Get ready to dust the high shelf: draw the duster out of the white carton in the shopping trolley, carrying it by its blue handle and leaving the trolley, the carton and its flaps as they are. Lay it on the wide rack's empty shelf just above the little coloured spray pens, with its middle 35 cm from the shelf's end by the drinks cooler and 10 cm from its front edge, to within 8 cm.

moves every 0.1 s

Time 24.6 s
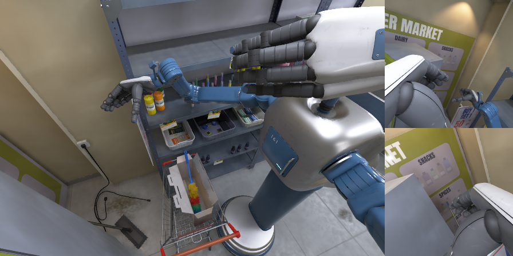C548 R421627388459551424412499547136t521485675i530648677m506649678r482650673l460647646e497683489 L540542339464555575593516533136t521515675i530352677m506351678r482350673l460353646e603589220

R502499500 L503499500
Rt510505502i500505498m500501500 L503499500
Rt552537501i502521490m500513498r500506498l500501499
Rt581580481i505540476m500532493r498517494l496506496
Rt567613452i507547466m500548483r495541479l491515490
Rt510618435i506533474m501549472r494540477l485526478
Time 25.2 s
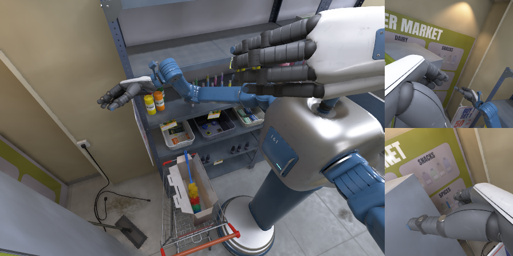C548 R421627388459551424412499547098t607565656i534684657m505685670r480673664l456651643e497683489 L540542339464555575593516532136t521515675i530352677m506351678r482350673l460353646e603589220

Rt473582450m501525482r495532476l487522479
Rt472537479i501507493m500514487r498513488l493511488
Rt487510496i500499499m500504496l497505494
Rt502499500i498474515m500487509r501493506l499501499
Rt503497502i496440517m500449523r503467519l502488507
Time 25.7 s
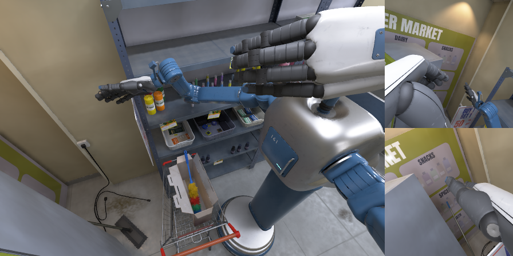C548 R421627388459551424412499547034t583644608i537690649m506710652r476701644l445669628e497683489 L540542339464555575593516532136t521515675i530352677m506351678r482350673l460353646e603589220

Rt504495503i496431503m501427512r504435517l506460513
Rt505494504i498449490m501431495r504429503l509440504
Rt506494503m500460489r503452491l507451494
Ri500492496r501479492
Rt502498501m500495498r500492495
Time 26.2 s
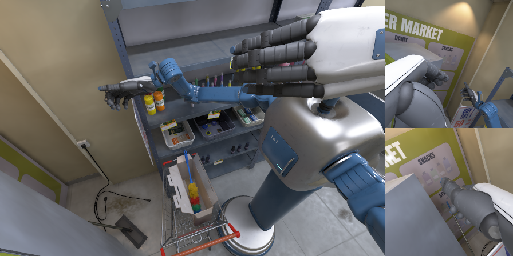C548 R421627388459551424412499547000t590637613i533616650m507622659r481617654l455604634e497683489 L540542339464555575593516532136t521515675i530352677m506351678r482350673l460353646e603589220

Rr500496497l501496496
R506495496502499499500
R511489490504497498500
R517484485506495496500
R523483481509492494500
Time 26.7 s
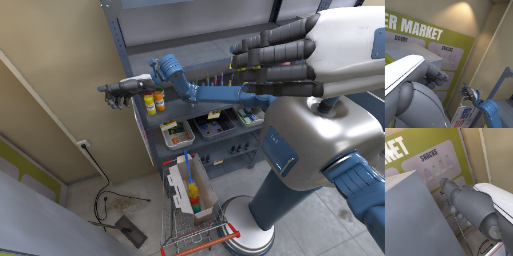C548 R425624385464556425410500543000t591636613i533615649m507619658r481612650l455598629e494678485 L540542340464555575593516532136t521515675i530352677m506351678r482350673l460353646e603589220

R527484481511488494500
R531488482512483493500e487472486
R532495485511479493500e494471501
R532501489510477494500e498479506
R530506494507475495500
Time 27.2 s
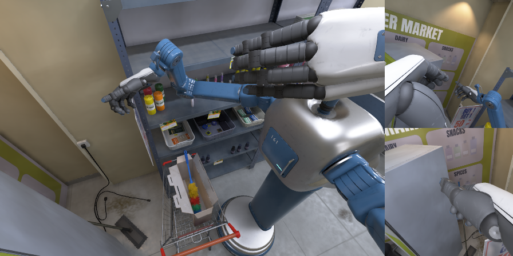C548 R441622375495574433401506514000t591636613i533614649m507619658r481612650l455598629e488664482 L541542338464555575593516533136t521515675i530352677m506351678r482350673l460353646e603589220

R529510495504473496500
R526513496501472498500
R524516496499472499500
R523518496497473501500
R522519495496474503500
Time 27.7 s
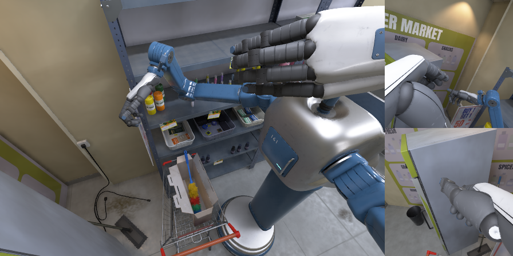C548 R455628373527576441405509469000t591636613i533614649m507619658r481612650l455598629e490672482 L540542339464555575593516532136t521515675i530352677m506351678r482350673l460353646e603589220

R522521495494474506500
R521523495493475508500
R519527495492477510500
R517530494490478512500
R515535494489480514500e519547492
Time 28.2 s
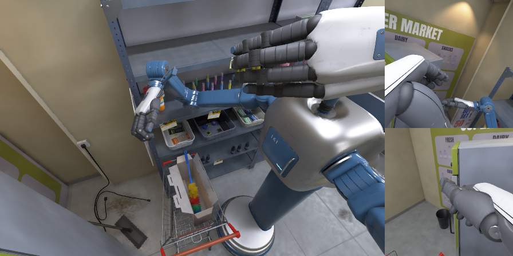C548 R467643369540576449433486427000t591636613i533614649m507619658r481612650l455598629e497690482 L541542339464555575593516532136t521515675i530352677m506351678r482350673l460353646e603589220

R514540494489482516500
R513546495489485517500e530547502
R511551496489489518500e536543513
R510554498490494518500e540538521
R509556502493498517500e543537520
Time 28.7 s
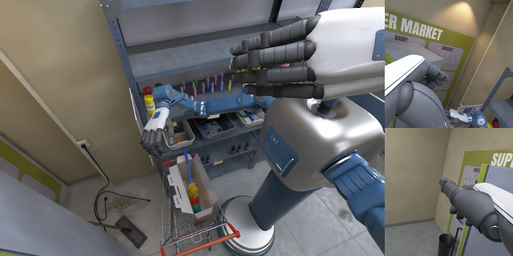C548 R472668366526578442463453420000t591636613i533614649m507619658r481612650l455598629e514714486 L540542339465555575593516532136t521515675i530352677m506351678r482350673l460353646e603589220

R507557507497502515500e545535517
R507559510500505512500
R507558512503507510500
R506557515505508509500
R507555518507509508500
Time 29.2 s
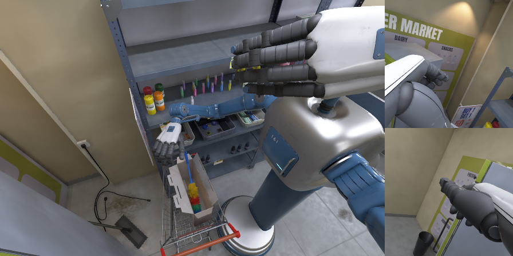C548 R474700372501581442468445423000t591636613i533614649m507619658r481612650l455598629e542729497 L541542339465555575593516532136t521515675i530352677m506351678r482350673l460353646e603589220

R508554521509509507500e543510520
R500500502501500500500
R499501504
hold
hold
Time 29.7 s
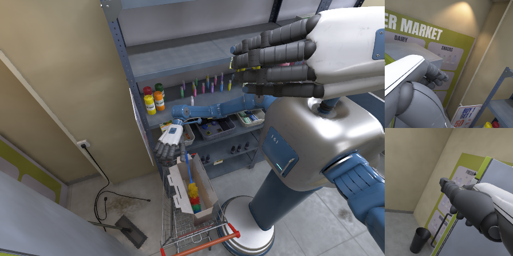C548 R474702373499582443467446423000t591636613i533614649m507619658r481612650l455598629e544729498 L541542339465555575593516532136t521515675i530352677m506351678r482350673l460353646e602589220

L502499500
R500498496
R498498487
R496499477
R494499471
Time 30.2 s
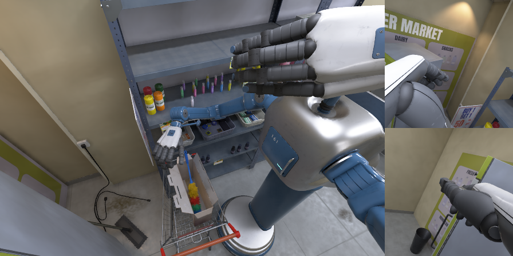C548 R472702367500582443467446422000t591636613i533614649m507619658r481612650l455598629e539730494 L541542340464555575593516533136t521515675i530352677m506351678r482350673l460353646e603589220

R494498472
R498498484
R501497496
R503498501
hold
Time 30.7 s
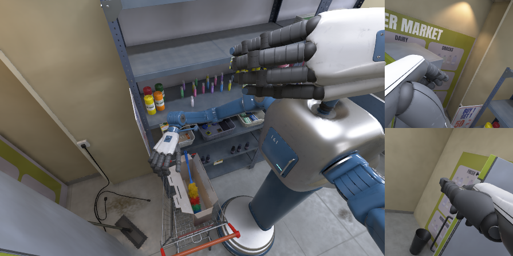C548 R469702359500582443467446422000t591636613i533614649m507619658r481612650l455598629e535730488 L540542338464555575593516533136t521515675i530352677m506351678r482350673l460353646e603589220

hold
hold
R501498501
hold
hold
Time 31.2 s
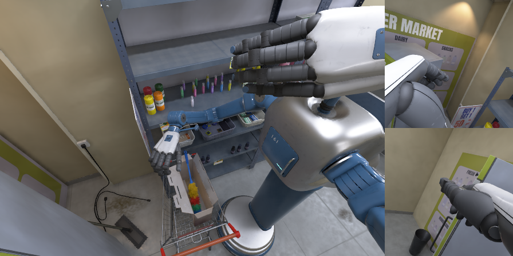C548 R470702360499582443467446422000t591636613i533614649m507619658r481612650l455598629e535730489 L540542339464555575593516532136t521515675i530352677m506351678r482350673l460353646e603589220

hold
hold
hold
Re502508489
Re506516478
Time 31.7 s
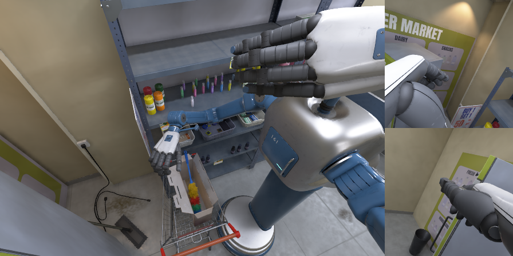C548 R470702360499582443468446423000t591636613i533614649m507619658r481612650l455598629e536732487 L541542339464555575593516532136t521515675i530352677m506351678r482350673l460353646e603589220

Re507519473
Re505517473
Re506519467
R502499500e506517467
Re505514470
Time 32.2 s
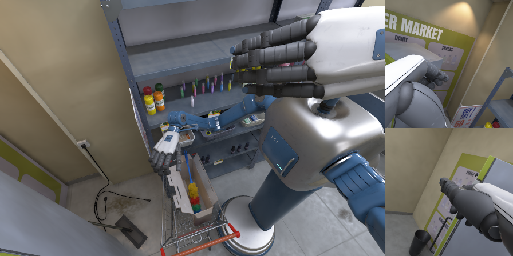C548 R470702360499582442467445423000t591636613i533614649m507619658r481612650l455598629e540741472 L540542339464555575593516532136t521515675i530352677m506351678r482350673l460353646e603589220

Re505513470
Re503510472
R501499501
R501500500500500500500
R501499501
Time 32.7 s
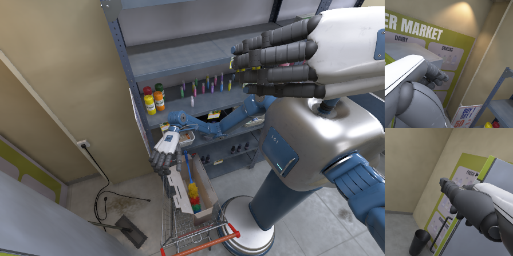C548 R470702360499582443468445423000t591636613i533614649m507619658r481612650l455598629e542746463 L541542339464555575593516532136t521515675i530352677m506351678r482350673l460353646e603589220

hold
hold
hold
R501501501 L502501501
R501506501e498507497 L502506501e498510499
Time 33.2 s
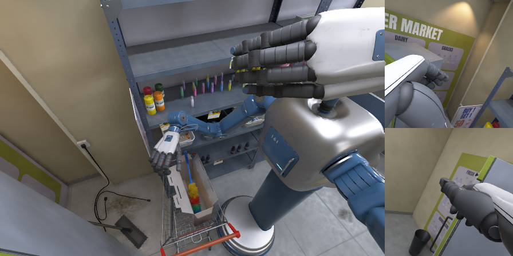C548 R470702360499582443468445423000t591636613i533614649m507619658r481612650l455598629e542746463 L541542339464555575593516532136t521515675i530352677m506351678r482350673l460353646e603589220

R502513500e497515497 L502513501e498517500
R502520500e498520498 L502520501e498523500
R501524501e501522499 L501525501e498526498
R501526501e502522499 L501526501e499527497
R501522501e500521499 L502522501e499525498
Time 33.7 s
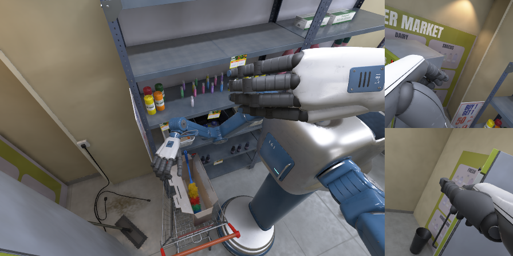C548 R470715360499582443468445423000t591636613i533614649m507619658r481612650l455598629e543756463 L540555339464555575593516532136t521515675i530352677m506351678r482350673l460353646e603600219

R502519501e497519498 L503519501e498522500
R502518501e496519498 L503518502e498522500
R502519501e497520498 L502519502e498523500
R501520501e498520498 L501521501e498524499
R501520500e498520498 L501520501e498523499
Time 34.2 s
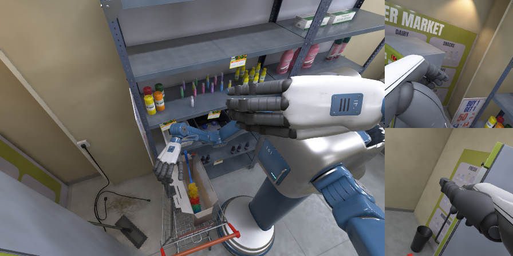C548 R470726360499582443468445423000t591636613i533614649m507619658r481612650l455598629e543768463 L541567339464555575593516532136t521515675i530352677m506351678r482350673l460353646e603611219

R501519500e497520498 L502519501e498522500
R501515501e494519497 L502515501e497521501
R501508501e493513497 L502509501e497515502
hold
hold
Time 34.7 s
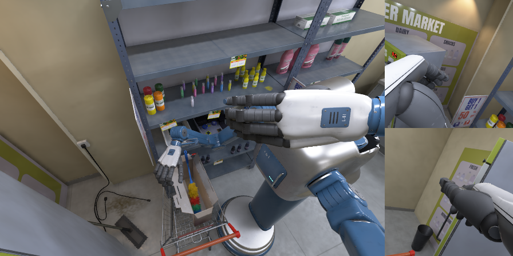C548 R470732360499582443467445423000t591636613i533614649m507619658r481612650l455598629e542776462 L540572339464555575593516532136t521515675i530352677m506351678r482350673l460353646e603619220

hold
R502500501
hold
R501502502501501501500
R501506505504502502500
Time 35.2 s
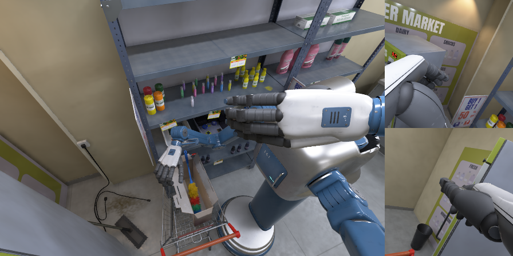C548 R470733360498583444467446422000t591636613i533614649m507619658r481612650l455598629e542776463 L541572339464555575593516533136t521515675i530352677m506351678r482350673l460353646e603619220

R502512509506504504500
R503517514508506505500
R503523518510507506500
R502530522512508506500e518503519
R502537526512509505500e525504519
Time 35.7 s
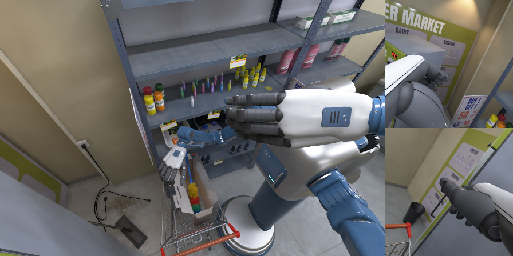C548 R470746370484591461461458418000t591636613i533614649m507619658r481612650l455598629e549777471 L541572339464555575593516532136t521515675i530352677m506351678r482350673l460353646e603619220

R502540529512510505500e530505520
R501541530511510504500
R502541531509510502500
R502541533508510501500
R503540534508510501500e537504513
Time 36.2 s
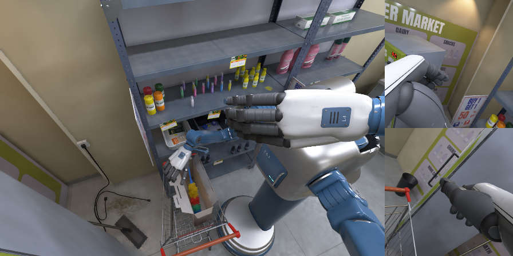C548 R470767386476595479448469420000t591636613i533614649m507619658r481612650l455598629e569779482 L541572339464555575593516532136t521515675i530352677m506351678r482350673l460353646e603619220

R505539534507510501500e538504510
R508539534507510500500e539502509
R509538535507510500500e540500508
R511537535506510500500e541500506
R514536536506510499500e542500504
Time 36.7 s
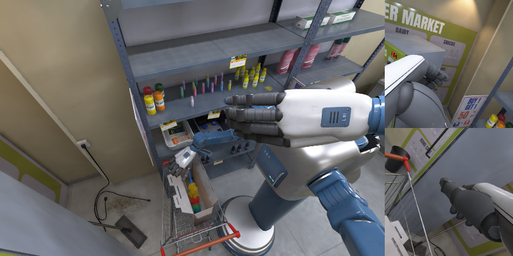C548 R475790408474596496432478430000t591636613i533614649m507619658r481612650l455598629e593780487 L541572339464555575593516532136t521515675i530352677m506351678r482350673l460353646e603619220

R517534537507511499500
R519533537508511499500
R521533536508511498500
R521533534509511498500
R520535532511511496500
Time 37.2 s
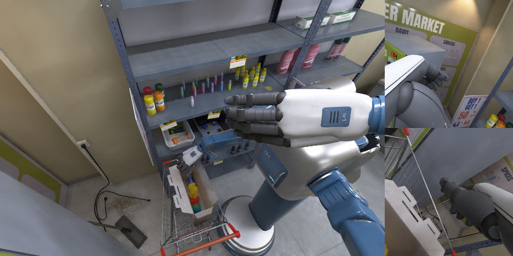C548 R485807426478597512420488442000t591636613i533614649m507619658r481612650l455598629e616778486 L541572339464555575593516532136t521515675i530352677m506351678r482350673l460353646e602619220

R518538530513510494500
R515540527514510493500e513506480
R513540523513510492500e506509477
R510537518512508492500e498510478
R507533514512507493500e493510481
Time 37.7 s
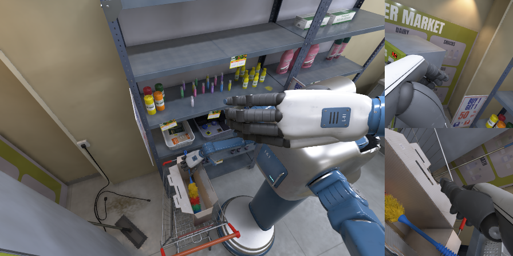C548 R494830442497593537410514458000t591636613i533614649m507619658r481612650l455598629e623780477 L540572339464555575593516532136t521515675i530352677m506351678r482350673l460353646e602619220

R504527510510506494500e489508484
R503521508508504494500e489507487
R502516505506503496500e490506489
R501510503504502497500e492504492
R501504501e495502496
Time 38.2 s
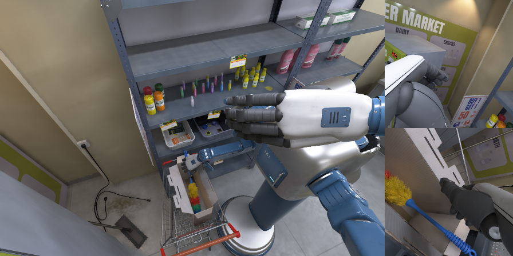C548 R496839446508587548409526467000t591636613i533614649m507619658r481612650l455598629e619783471 L541572339464555575593516533136t521515675i530352677m506351678r482350673l460353646e602619220

hold
hold
R501499501
R500503501e496500504
R499512500500501501500e494499507
R498522500e491499509
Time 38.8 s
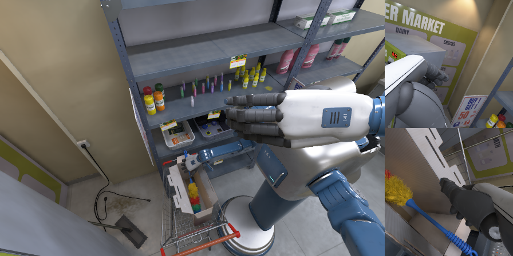C548 R495842445508587548409526467000t591636613i533614649m507619658r481612650l455598629e618783472 L541572339464555575593516533136t521515675i530352677m506351678r482350673l460353646e602619220

R498531500501502500500e491500505
R497537502501503499500
R497540504501503499500
R496540507501504498500
R495535510501504498500
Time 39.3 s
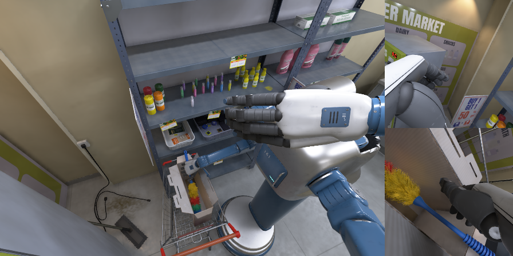C548 R493862447514586550408530474000t591636613i533614649m507619658r481612650l455598629e612785470 L541572339464555575593516533136t521515675i530352677m506351678r482350673l460353646e602619220

R494530511500504498500
R494525510500504498500
R494521509501504499500
R495518507501504499500
R498516506501503499500e489502497
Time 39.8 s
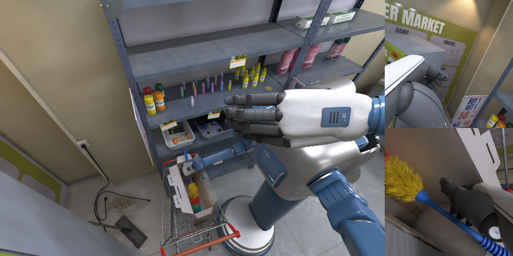C548 R490876452522584550408535482000t591636613i533614649m507619658r481612650l455598629e605787465 L541572339464555575593516533136t521515675i530352677m506351678r482350673l460353646e602619220

R500513505501503499500e489500503
R503513504501504499500e490499505
R505512502500505499500e491500502
R508510500501505498500e495501496
R510506499501505498500
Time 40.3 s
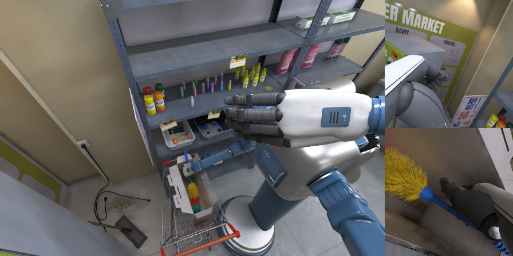C548 R492883454529582550408539490000t591636613i533614649m507619658r481612650l455598629e600787466 L541572339464555575593516533136t521515675i530352677m506351678r482350673l460353646e603619220

R512503497501505498500
R511501497501505499500e499501497
R508501498501503499500e497500502
R504500500e496500502
Re497500500
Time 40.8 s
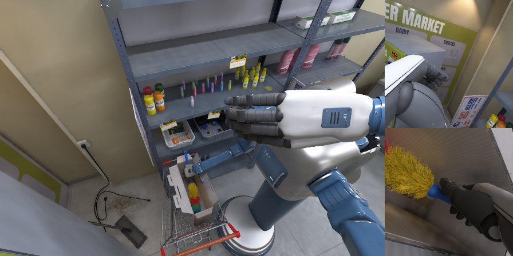C548 R497885452535580549409541497000t591636613i533614649m507619658r481612650l455598629e601788465 L541572339464555575593516532136t521515675i530352677m506351678r482350673l460353646e602619220

R500499500
hold
hold
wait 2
R501499499
hold
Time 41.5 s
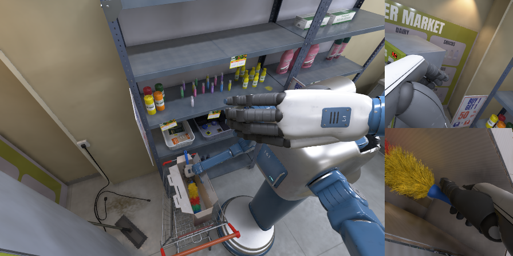C548 R497884452535580549409541497000t591636613i533614649m507619658r481612650l455598629e601788465 L541572339464555575593516532136t521515675i530352677m506351678r482350673l460353646e602619220

hold
hold
Ri499488494m500487494r501487494l501490495
Ri499482490m500480489r501481489l502485491
Ri499482489m500481488r501482488l502486490
Ri500496497m500495497r500496497l500497498
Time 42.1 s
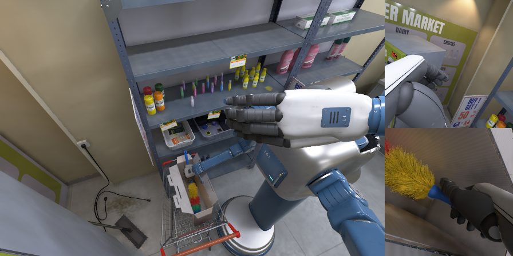C548 R497884452535580549409541497000t591636613i532597639m507600647r482593639l457583620e601788465 L541572339464555575593516532136t521515675i530352677m506351678r482350673l460353646e602619220

Rt497502499i500496497m500496497r500496497l500497498
Rt493504499i500496497m500496497r500496497l500497498
R501498500t492504499i500496497r500496497l500497498
R501495497501499500500t493503499i500498498m500497498r500498498l500498498
R503491494501498499500t495502499m500499499
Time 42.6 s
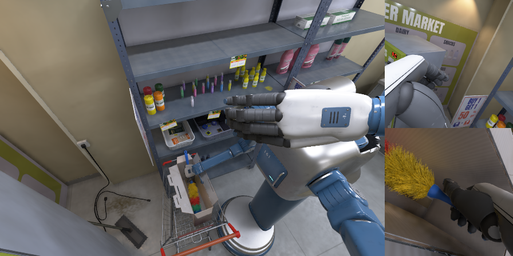C548 R497884452535580549409541497000t583640612i532592635m507594643r482588635l457580618e601788465 L541572339464555575593516532136t521515675i530352677m506351678r482350673l460353646e602619220

R504488491501497497500t496501499l500500499
R505487489502496496500t498500499
R504484486502495496500t501499500
R505482483502495496500t504499501
R506480481504495496500t505498501l500499500
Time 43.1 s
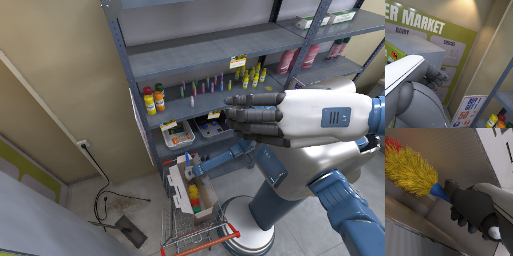C548 R499877446535577554412546491000t580640611i532591634m507594642r482588635l457580617e600788464 L541572339464555575593516532136t521515675i530352677m506351678r482350673l460353646e602619220

R506477479505496497500t504498501
R503473481507498499500t504498501e488501496
R501470487507499500500e485501500
R498468496506500500500t503499500
R497469504506501501500
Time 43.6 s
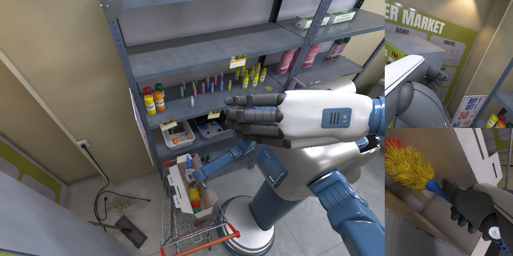C548 R500861437533570564413549492000t587638613i532591634m507594642r482588635l457579617e597788463 L541572339464555575593516533136t521515675i530352677m506351678r482350673l460353646e602619220

R494471510506503505500
R492476513507504508500
R492483514508505511500t501500501
R492488513508506513500
R492490511508505514500
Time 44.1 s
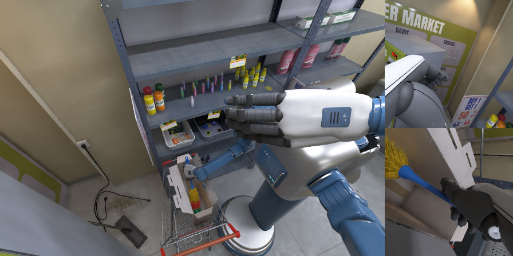C548 R496850443528567569407536503000t589637613i532591634m507594642r482588635l457579617e598788464 L541572339464555575593516532136t521515675i530352677m506351678r482350673l460353646e602619220

R493491509507504513500
R494492509506504511500t500499500
R495493508506503509500
R496494506505502506500
R498495505503501504500t501500500
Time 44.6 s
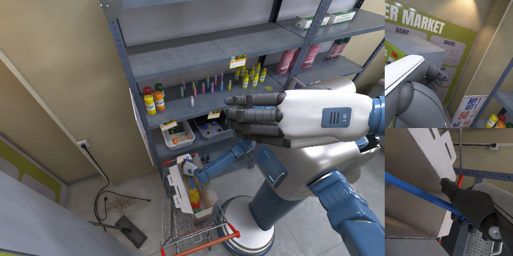C548 R492846448520563575402514514000t589637613i532591634m507594642r482588635l457579617e599788464 L541572339464555575593516532136t521515675i530352677m506351678r482350673l460353646e602619220

hold
hold
hold
Ri500498498m500497497r500498498l501498498
Rt498501499i500497497r500497497
Rt496502499i500497497m500496496r500497497l500498498
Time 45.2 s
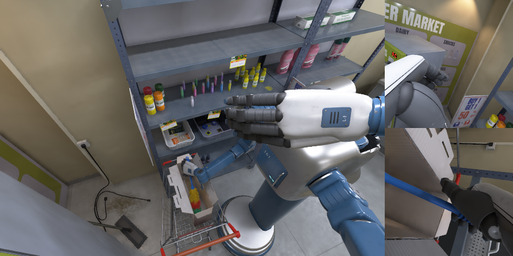C548 R492845449519562576402513514000t590637613i532590633m507592640r482586633l458577616e599788465 L541572339464555575593516532136t521515675i530352677m506351678r482350673l460353646e602619220

Rt495502499i500496496m500496496r501496496l500498497
Rt494503499
Rt494503499i500499499r500499499l500499499
Rt494502499i500499499m500499499r500499499l500499499
Rm500499499
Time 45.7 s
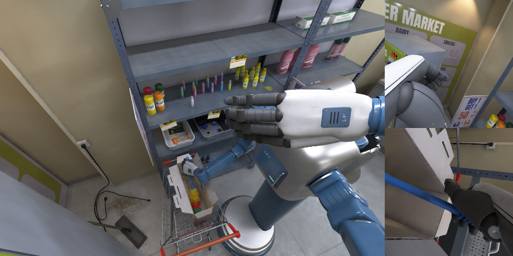C548 R492845449519562576402513514000t579641611i532585628m507587635r483582629l458575612e599788465 L541572339464555575593516532136t521515675i530352677m506351678r482350673l460353646e602619220

Rm500499499
Rt498500499i500499499m500499499r500499499
Rm500499499
Ri500499499m500499499r500499499
Ri500499499m500499499r500499499
Rm500499499
Ri500499499m500499499r500499499
Ri500499499m500499499r500499499
Rm500499499
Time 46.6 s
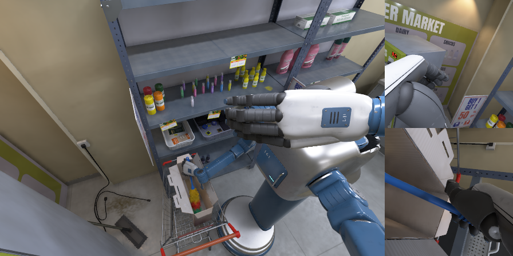C548 R492845449519562576402513514000t577642610i532583626m507584633r483579626l458574612e599788465 L541572339464555575593516532136t521515675i530352677m506351678r482350673l460353646e602619220

Ri500499499m500499499r500499499
Rm500499499
Ri500499499m500499499r500499499
Ri500499499m500499498r500499499
Rm500499498r500499499
Ri500499498m500499498r500499499
Rm500499498r500499499
Ri500499498m500499498r500499499l500499499
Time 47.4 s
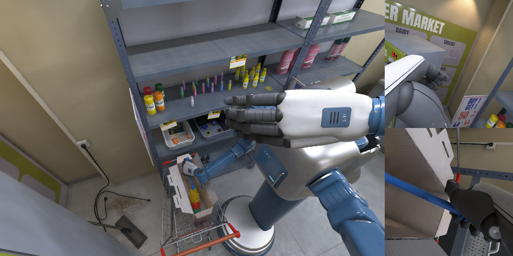C548 R492845449519562576402513514000t577642610i532581623m507582629r483577624l458574612e599788465 L541572339464555575593516532136t521515675i530352677m506351678r482350673l460353646e602619220

Ri500499498m500499498r500499498
Rm500499498
Rt500501500r500499499
Ri500499499m500499498r500499499
hold
Ri500499499r500499499
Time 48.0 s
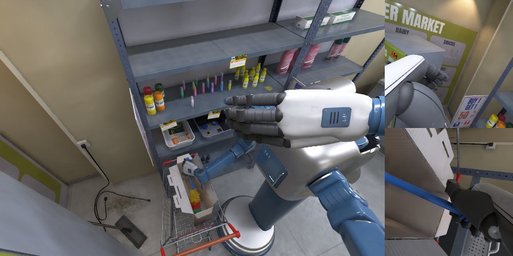C548 R492845449519562576402513514000t577642610i532580621m507580625r483575621l458574611e599788465 L541572339464555575593516532136t521515675i530352677m506351678r482350673l460353646e602619220

Ri500499499m500499498r500499499
Rr500499499
Ri500499499r500499499
Ri500499499m500499498r500499499
Ri500499499r500499499
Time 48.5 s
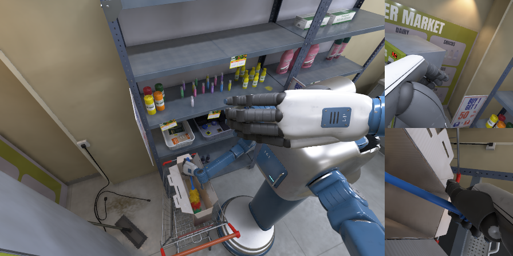C548 R492845449519562576402513514000t577642610i532578620m507579622r483574620l458574611e599788465 L541572339464555575593516532136t521515675i530352677m506351678r482350673l460353646e602619220

Ri500499498r500499499
Rm500499498r500499499
Rr500499499
Ri500499498m500499498r500499498
Rm500499498
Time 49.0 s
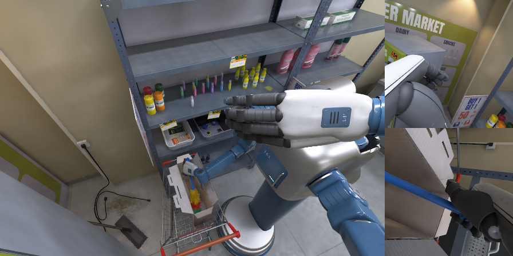C548 R492845449519562576402513514000t577642610i532577617m507578619r483572618l458574611e599788465 L541572339464555575593516532136t521515675i530352677m506351678r482350673l460353646e602619220

Ri500499498m500499498r500499498l500499499
Ri500499498m500499498
Rm500499498r500499498
Ri500499498m500499498l500499499
Ri500499498m500499498r500499498
Ri500499498m500499498r500499498
Rt499500500
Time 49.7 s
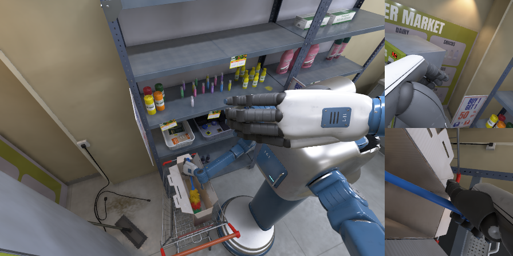C548 R492845449519562576402513514000t577642610i532575614m507576615r483570614l458572609e599788465 L541572339464555575593516532136t521515675i530352677m506351678r482350673l460353646e602619220

Rm500499498
Ri500499499r500499499
Rt501500500
Ri500499499m500499498
Ri500499499r500499499
hold
Ri500499499m500500499
Rm500500499r500499499
Ri500499499m500500499
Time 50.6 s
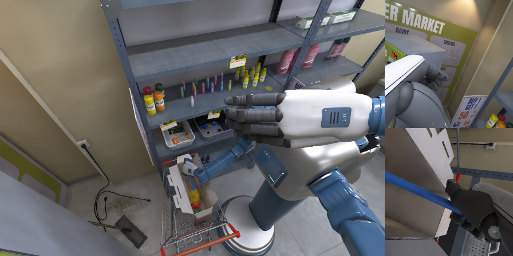C548 R492845449519562576402513514000t577642610i532572612m507574611r483568612l458572609e599788465 L541572339464555575593516532136t521515675i530352677m506351678r482350673l460353646e602619220

Rm500500498
Ri500499498r500499499
hold
Rm500500498r500499499
Ri500499498r500499498
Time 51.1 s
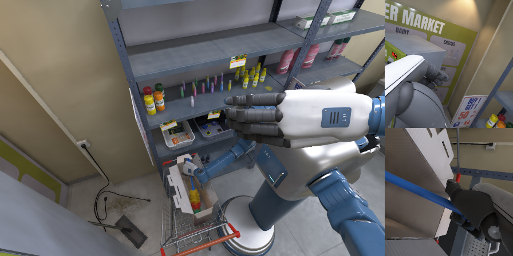C548 R492845449519562576402513514000t577642610i532571611m507574609r483567610l458572609e599788465 L541572339464555575593516532136t521515675i530352677m506351678r482350673l460353646e602619220

R500496500
R497490501501499500500t501499500m500500498
R494482501502499500500t505498501i500499498r500499498l500499499
R492476500503498500500t509496502i500500498r500500499l501499498
R490471500503497500500t509496502r500500498e486498504
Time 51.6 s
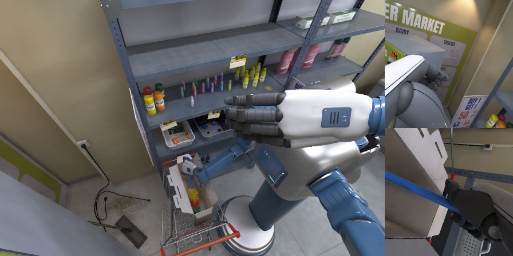C548 R489838449517560578402512512000t582640611i532570610m507574606r483565607l458571608e597788465 L541572339464555575593516532136t521515675i530352677m506351678r482350673l460353646e602619220

R488467501503497499500t509496502i500499498m500500498r500499498e483498505
R485461501503497499500t507497501i500500498m500500499r500500498l500499498e480498504
R482456501502496498500t504498501m500500498r500500498
R480452501502495498500i500500497r500500498l500499498
R480450501501494498500r500500498l500499498
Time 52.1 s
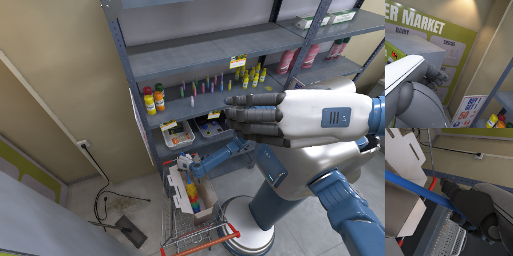C548 R481819449513556582401514506000t591636613i531570609m507574605r483565605l459570606e587786469 L541572339464555575593516532136t521515675i530352677m506351678r482350673l460353646e603619220

R480449501500494497500i500499497m500500497r500499497
R480449501499494497500i500499497e474498496
R480449501498493498500r500500497l500499499e480501488
R481449500497492498500i500499497m500500497r500500497e478499490
R482448500497491499500l500499499e471495498
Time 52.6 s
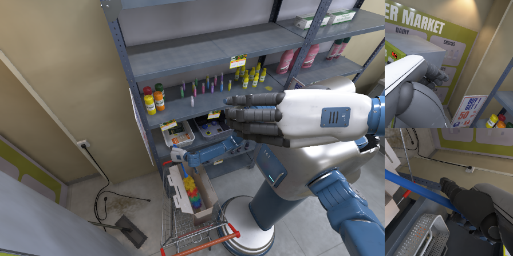C548 R469792450504556583402519492000t592636613i531569608m507573604r483565600l459569603e575785468 L540572339464555575593516532136t521515675i530352677m506351678r482350673l460353646e603619220

R482447500496491499500i500499497m500500497r500500497l500499499
R483448500495490500500m500500497l500499499
R485447500493489501500i500499497r500500497l500499499
R487447500490490503500m500500497l500499499
R490448500487491505500i500499497r500500497l500499499
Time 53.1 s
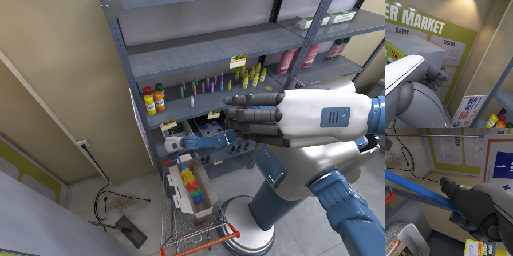C548 R457761449486565575406515469000t591636613i531568607m507572603r483564596l459567602e560781470 L540572339464555575593516532136t521515675i530352677m506351678r482350673l460353646e603619220

R493453499486493506500m500500497l500499499
R495462499485497508500i500499496l500499499
R497472499485503509500m500500497r500500497l500499499
R500482499487508509500l500499499
R502490497491512509500l500499499
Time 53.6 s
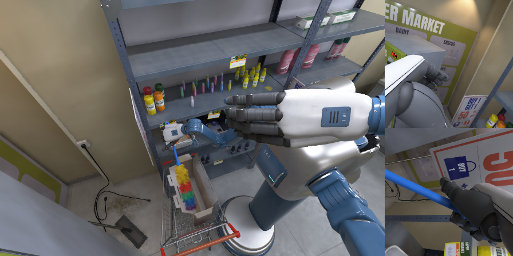C548 R454744448473578557407494464000t592636613i531567607m507572603r483564595l459566600e555781463 L541572339464555575593516532136t521515675i530352677m506351678r482350673l460353646e603619220

R504495493496514509500m500500497r500500497l501499499
R507495490501515510500l501500499
R509494488505515510500l500500499
R512491486506514511500i500499496m500500496r500500497l500499499
R514488485507513511500l500499499e505505478
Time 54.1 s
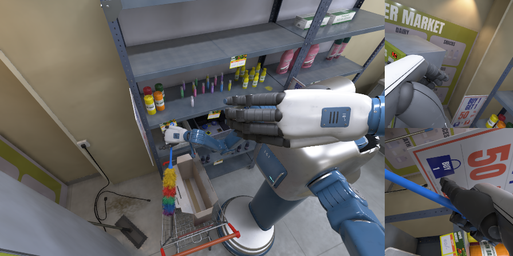C548 R457740442474572564404473492000t592636613i531567606m507571602r483563594l459565599e557784454 L541572339464555575593516532136t521515675i530352677m506351678r482350673l460353646e602619220

R516484484507512512500e504504477
R518480481507511513500m500500496r500500497l500500499
R520476480507510513500
R521473480507509514500l500500499
R523469479506509514500l500500499
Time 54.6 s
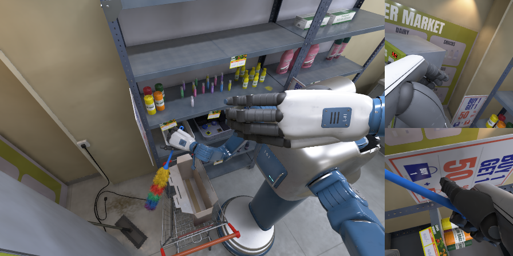C548 R466727433472556578414450505000t592636613i531566606m507570602r483562593l459564597e558785445 L541572339464555575593516532136t521515675i530352677m506351678r482350673l460353646e603619220

R525465478505509515500m500500496e485496479
R526461479503509515500l500500499e481494476
R525458481502508513500e479492471
R524455483501508511500r500500497l500500499e475489465
R522452486500508510500l500500499e472486460
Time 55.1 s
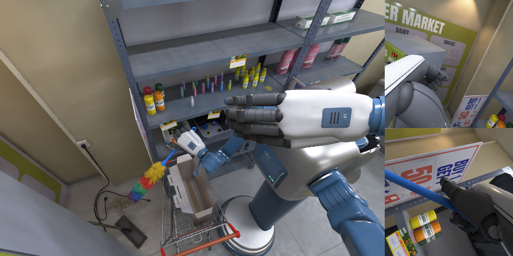C548 R479705421470543585431429512000t592636613i531566606m507570602r483562593l459564596e549782432 L541572339464555575593516532136t521515675i530352677m506351678r482350673l460353646e603619220

R520450489498508508500i500500496e470482456
R518449493496507506500l500500499e467477453
R517447496495506505500l500500499e466472452
R517446499495505504500i500500496l500500499e466467451
R516448503494504503500l500500499e467463454
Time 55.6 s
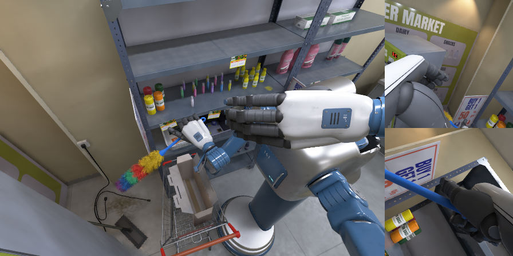C548 R488678417475546585441423524000t592636613i531565606m507569602r483561593l459564594e531769407 L541572338464555575593516533136t521515675i530352677m506351678r482350673l460353646e603619220

R515452506494503502500l500500499e459457470
R514455507494503502500r500500497l500500499e454454482
R515458509493503503500l500500499e457452485
R516460510492503504500l500500499e459449488
R518460511492503505500l500500499e461446492
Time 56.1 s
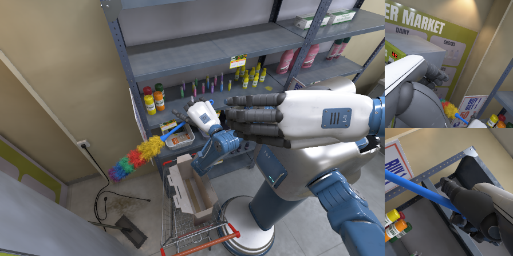C548 R496654419477555580446424536000t592636613i531565606m507569602r483561593l459564593e508743395 L541572339464555575593516533136t521515675i530352677m506351678r482350673l460353646e603619220

R521462512492504505500l500500499e468446490
R523463512491504505500l500500499e472446490
R526463513490505507500l500500499e475443491
R529463515489507508500l500500499e480442490
R531466517488508508500l500500499e485443490
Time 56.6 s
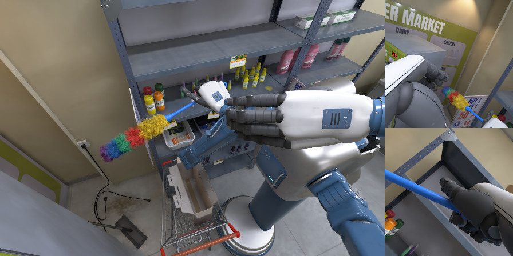C548 R509635424477565572458426553000t592636613i531565606m507569602r483561593l459564591e493711388 L541572338464555575593516533136t521515675i530352677m506351678r482350673l460353646e603619220

R531468518488508509500l500500499e489444492
R532470518488508509500l500500499e490447495
R533472519488509508500l500500499e492447498
R534474521488509508500l500500499e492447504
R535476523489509508500l500500499e494445510
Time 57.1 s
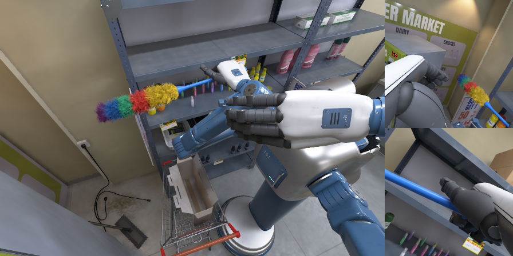C548 R525621431476576561476435572000t592636613i531565606m507569602r483561593l459564590e488678385 L541572339464555575593516532136t521515675i530352677m506351678r482350673l460353646e603619220

R537477526488509507500r500500497l500500499e495445512
R538479529488509506500l500500499e499445513
R539480532488508505500e503445512
R540483535488507505500i500500496l500500499e506446513
R540486539489506504500e507448517
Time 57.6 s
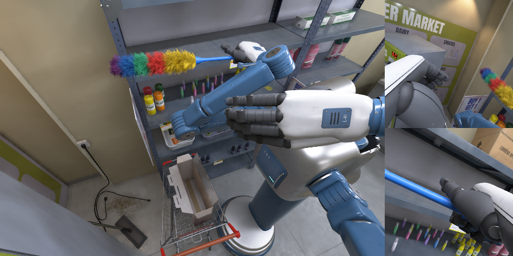C548 R546611444474585546495451587000t592636613i531565606m507569602r483561592l459564589e490644390 L541572339464555575593516532136t521515675i530352677m506351678r482350673l460353646e603619220

R540489541491506504500e509451520
R538493544493505503500l500500499e509457522
R535497546494504502500e506460532
R530501548497503501500e503467538
R526504551l500500499e502475535
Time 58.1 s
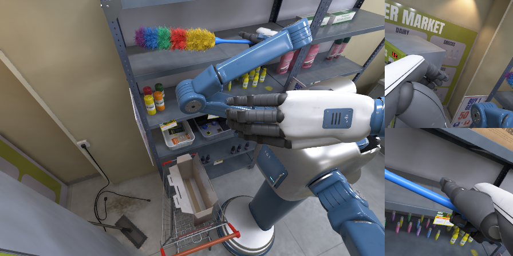C548 R568607467472590533504467594000t592636613i531565606m507569601r483561592l459564589e497616405 L541572338464555576593516532136t521515675i530352677m506351678r482350673l460353646e603619220

R521507552502502500500r500500497e501484530
R516508553504503500500e497492529
R508509553505502498500e492501529
R499510553505501497500m500501496r500501497e488509529
R490510552505500496500l500500499e484517527
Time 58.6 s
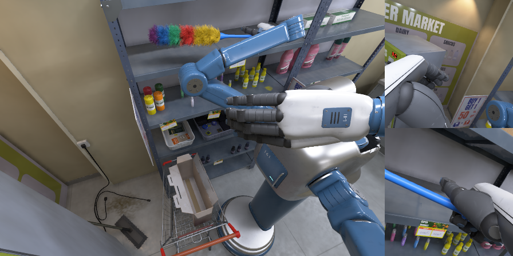C548 R576612495475590536503464593000t592636613i531565605m507569601r483560592l459564588e498609421 L541572339464555575593516532136t521515675i530352677m506351678r482350673l460353646e602619220

R482510549504499496500
R478510542503499497500e485522507
R478509534503498498500
R482507524503498498500
R487505517503498499500
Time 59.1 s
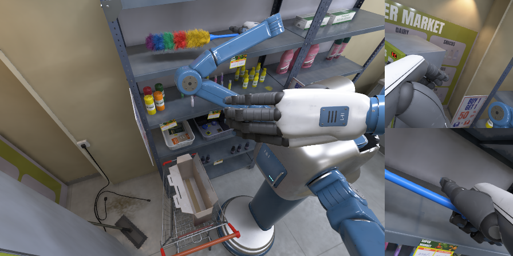C548 R565617516481591536496462593000t592636613i531565605m507569601r483560592l459563588e493616429 L540572339464555575593516532136t521515675i530352677m506351678r482350673l460353646e602619220

R493503509
R499500503
hold
hold
R494500505501499502500
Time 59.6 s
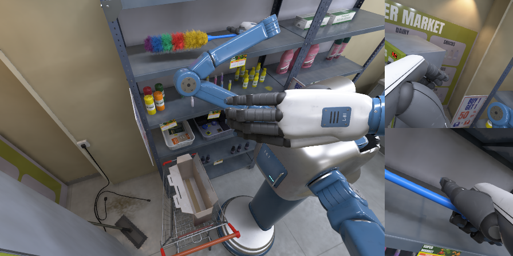C548 R563618519481590538495460592000t592636613i531565605m507569601r483560592l459563588e491618429 L541572339464555575593516533136t521515675i530352677m506351678r482350673l460353646e603619220

R486502510501498502500
R479504515502496501500
R474505518503495501500
R471507520503495502500e489522500
R470509521503495502500
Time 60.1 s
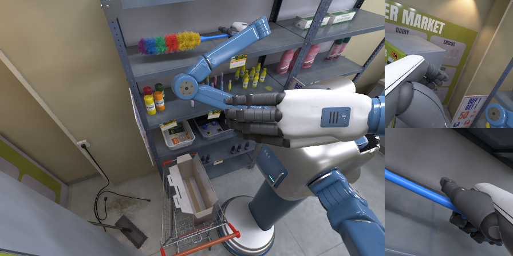C548 R552620526478589539489458590000t592636613i531565605m507569601r483560592l459563588e488625429 L540572339464555575593516532136t521515675i530352677m506351678r482350673l460353646e602619220

R472511521503495502500
R475512519503495502500
R480514516503496503500
R483515514503497503500
R487515511503498502500
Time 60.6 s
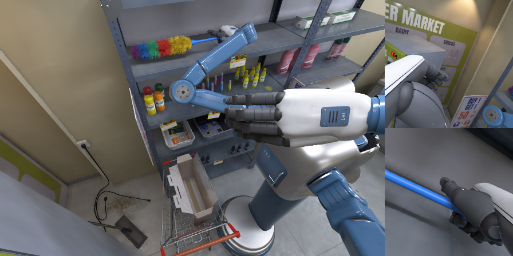C548 R538627537474587541482454587000t592636613i531565605m507569601r483560592l459563588e484634430 L540572339464555575593516532136t521515675i530352677m506351678r482350673l460353646e603619220

R490515508502498502500
R494515506
R497514505
R499510503
R501508501
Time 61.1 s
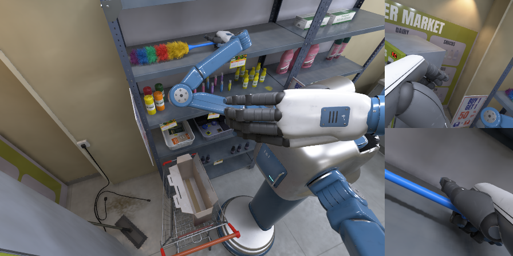C548 R532636542472586542481452586000t592636613i531565605m507569601r483560592l459563588e482639430 L540572339464555575593516532136t521515675i530352677m506351678r482350673l460353646e603619220

R502504500
R502501500500500500500
Ri501500496
R502499500500500499500
Ri500500497
Ri500502506m500501506r500504510l500501507
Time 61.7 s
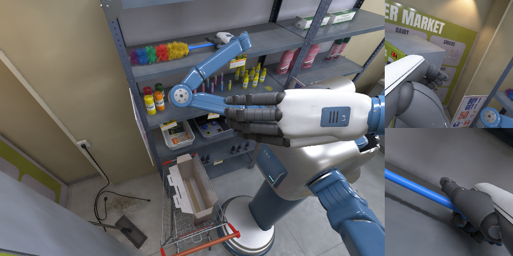C548 R532638542471586542481452586000t592636612i531565606m507569602r483560592l459563589e482640430 L541572339464555575593516532136t521515675i530352677m506351678r482350673l460353646e603619220

Ri500525533m500522541r499522543l499511528
Ri501539539m500540551r498540552l496531538
Ri501543530m500548541r498539538l497526526
Ri501524509r499524514l498516510
Ri501512503m500513504r500511505l499509503
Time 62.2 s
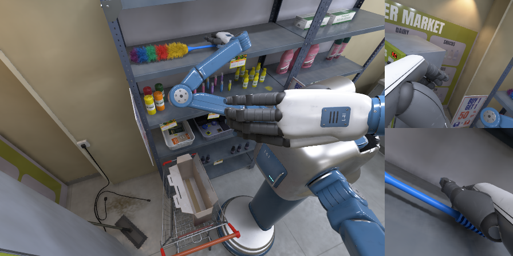C548 R532637542472586542480452586000t591636613i532610648m507617657r482602647l456591627e482640430 L541572339464555575593516532136t521515675i530352677m506351678r482350673l460353646e603619220

Rr500513504
R502500501500500500500r499513503
hold
R502498500r500499500
R501493502r500495499
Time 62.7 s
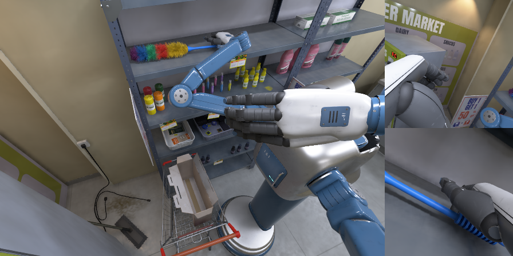C548 R532638542472586542480452586000t591636613i533614649m507620658r481616651l455597629e482640430 L540572339464555575593516532136t521515675i530352677m506351678r482350673l460353646e603619220

R501487504
R501481504
R500475503
R501468499
R502465492e504490495
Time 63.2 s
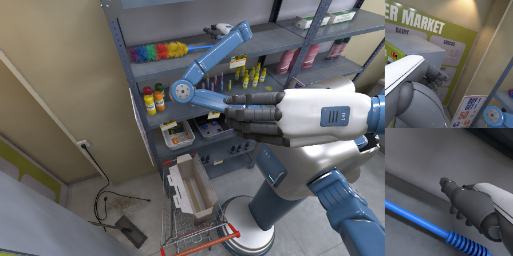C548 R531627543472587542480452586000t591636613i533614649m507620658r481612650l455598629e484634432 L541572339464555575593516532136t521515675i530352677m506351678r482350673l460353646e603619220

R503470475e503496484
R502478460e500507475
R500486451e494522481
R499494447e493528482
R498500447e496526473
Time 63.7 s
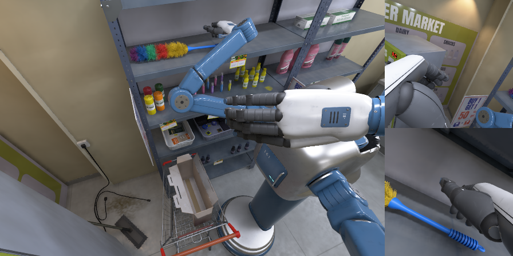C548 R531616523472586543481451585000t591636613i533614649m507620658r481612650l455598629e483639423 L541572339464555575593516532136t521515675i530352677m506351678r482350673l460353646e602619220

R498503449
R499504450
R500504449
R500505450e504526465
R499506452e504528468
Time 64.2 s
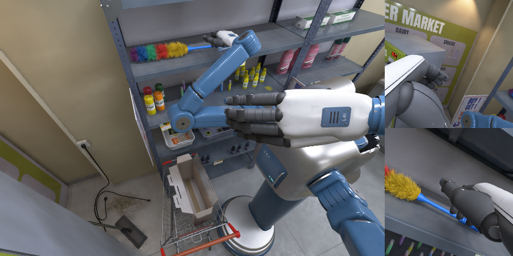C548 R528619492471585544481450585000t591636613i533614649m507620658r481612650l455598629e484651404 L541572339464555575593516532136t521515675i530352677m506351678r482350673l460353646e602619220

R498506457e505525473
R497505464
R498505472
R499504480
R500502490
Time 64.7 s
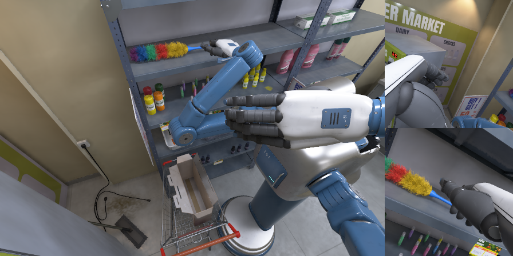C548 R526621475472586543481451585000t591636613i533614649m507620658r481612650l455598629e486661393 L541572338464555575593516532136t521515675i530352677m506351678r482350673l460353646e603619220

hold
hold
hold
hold
hold
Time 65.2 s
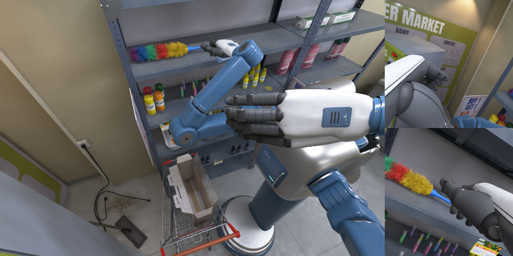C548 R526621475472586542480452585000t591636613i533614649m507620658r481612650l455598629e486661392 L541572339464555575593516533136t521515675i530352677m506351678r482350673l460353646e603619220

hold
hold
hold
R502500503
hold
hold
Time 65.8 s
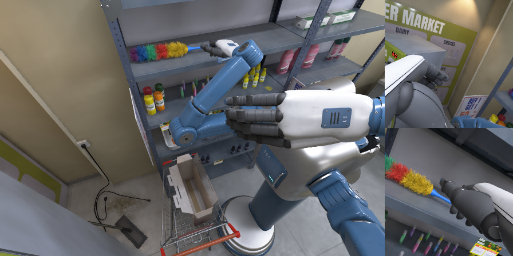C548 R526622475472586542480452585000t591636613i533614649m507620658r481612650l455598629e486661392 L541572339464555575593516532136t521515675i530352677m506351678r482350673l460353646e603619220

hold
hold
hold
hold
hold
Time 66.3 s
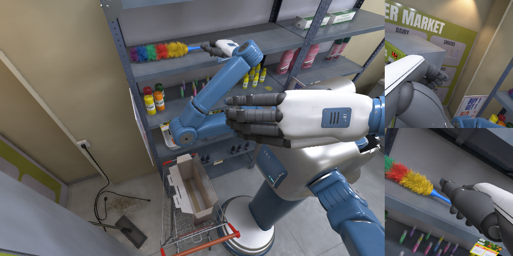C548 R526622475472586542480452585000t591636613i533614649m507620658r481612650l455598629e486661392 L541572339464555575593516532136t521515675i530352677m506351678r482350673l460353646e603619220

hold
hold
hold
hold
hold
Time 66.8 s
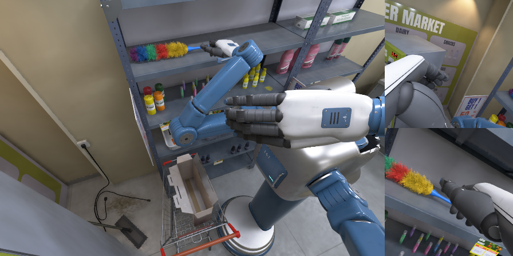C548 R526622475472586542480452585000t591636613i533614649m507620658r481612650l455598629e486661392 L541572339464555575593516532136t521515675i530352677m506351678r482350673l460353646e603619220

done
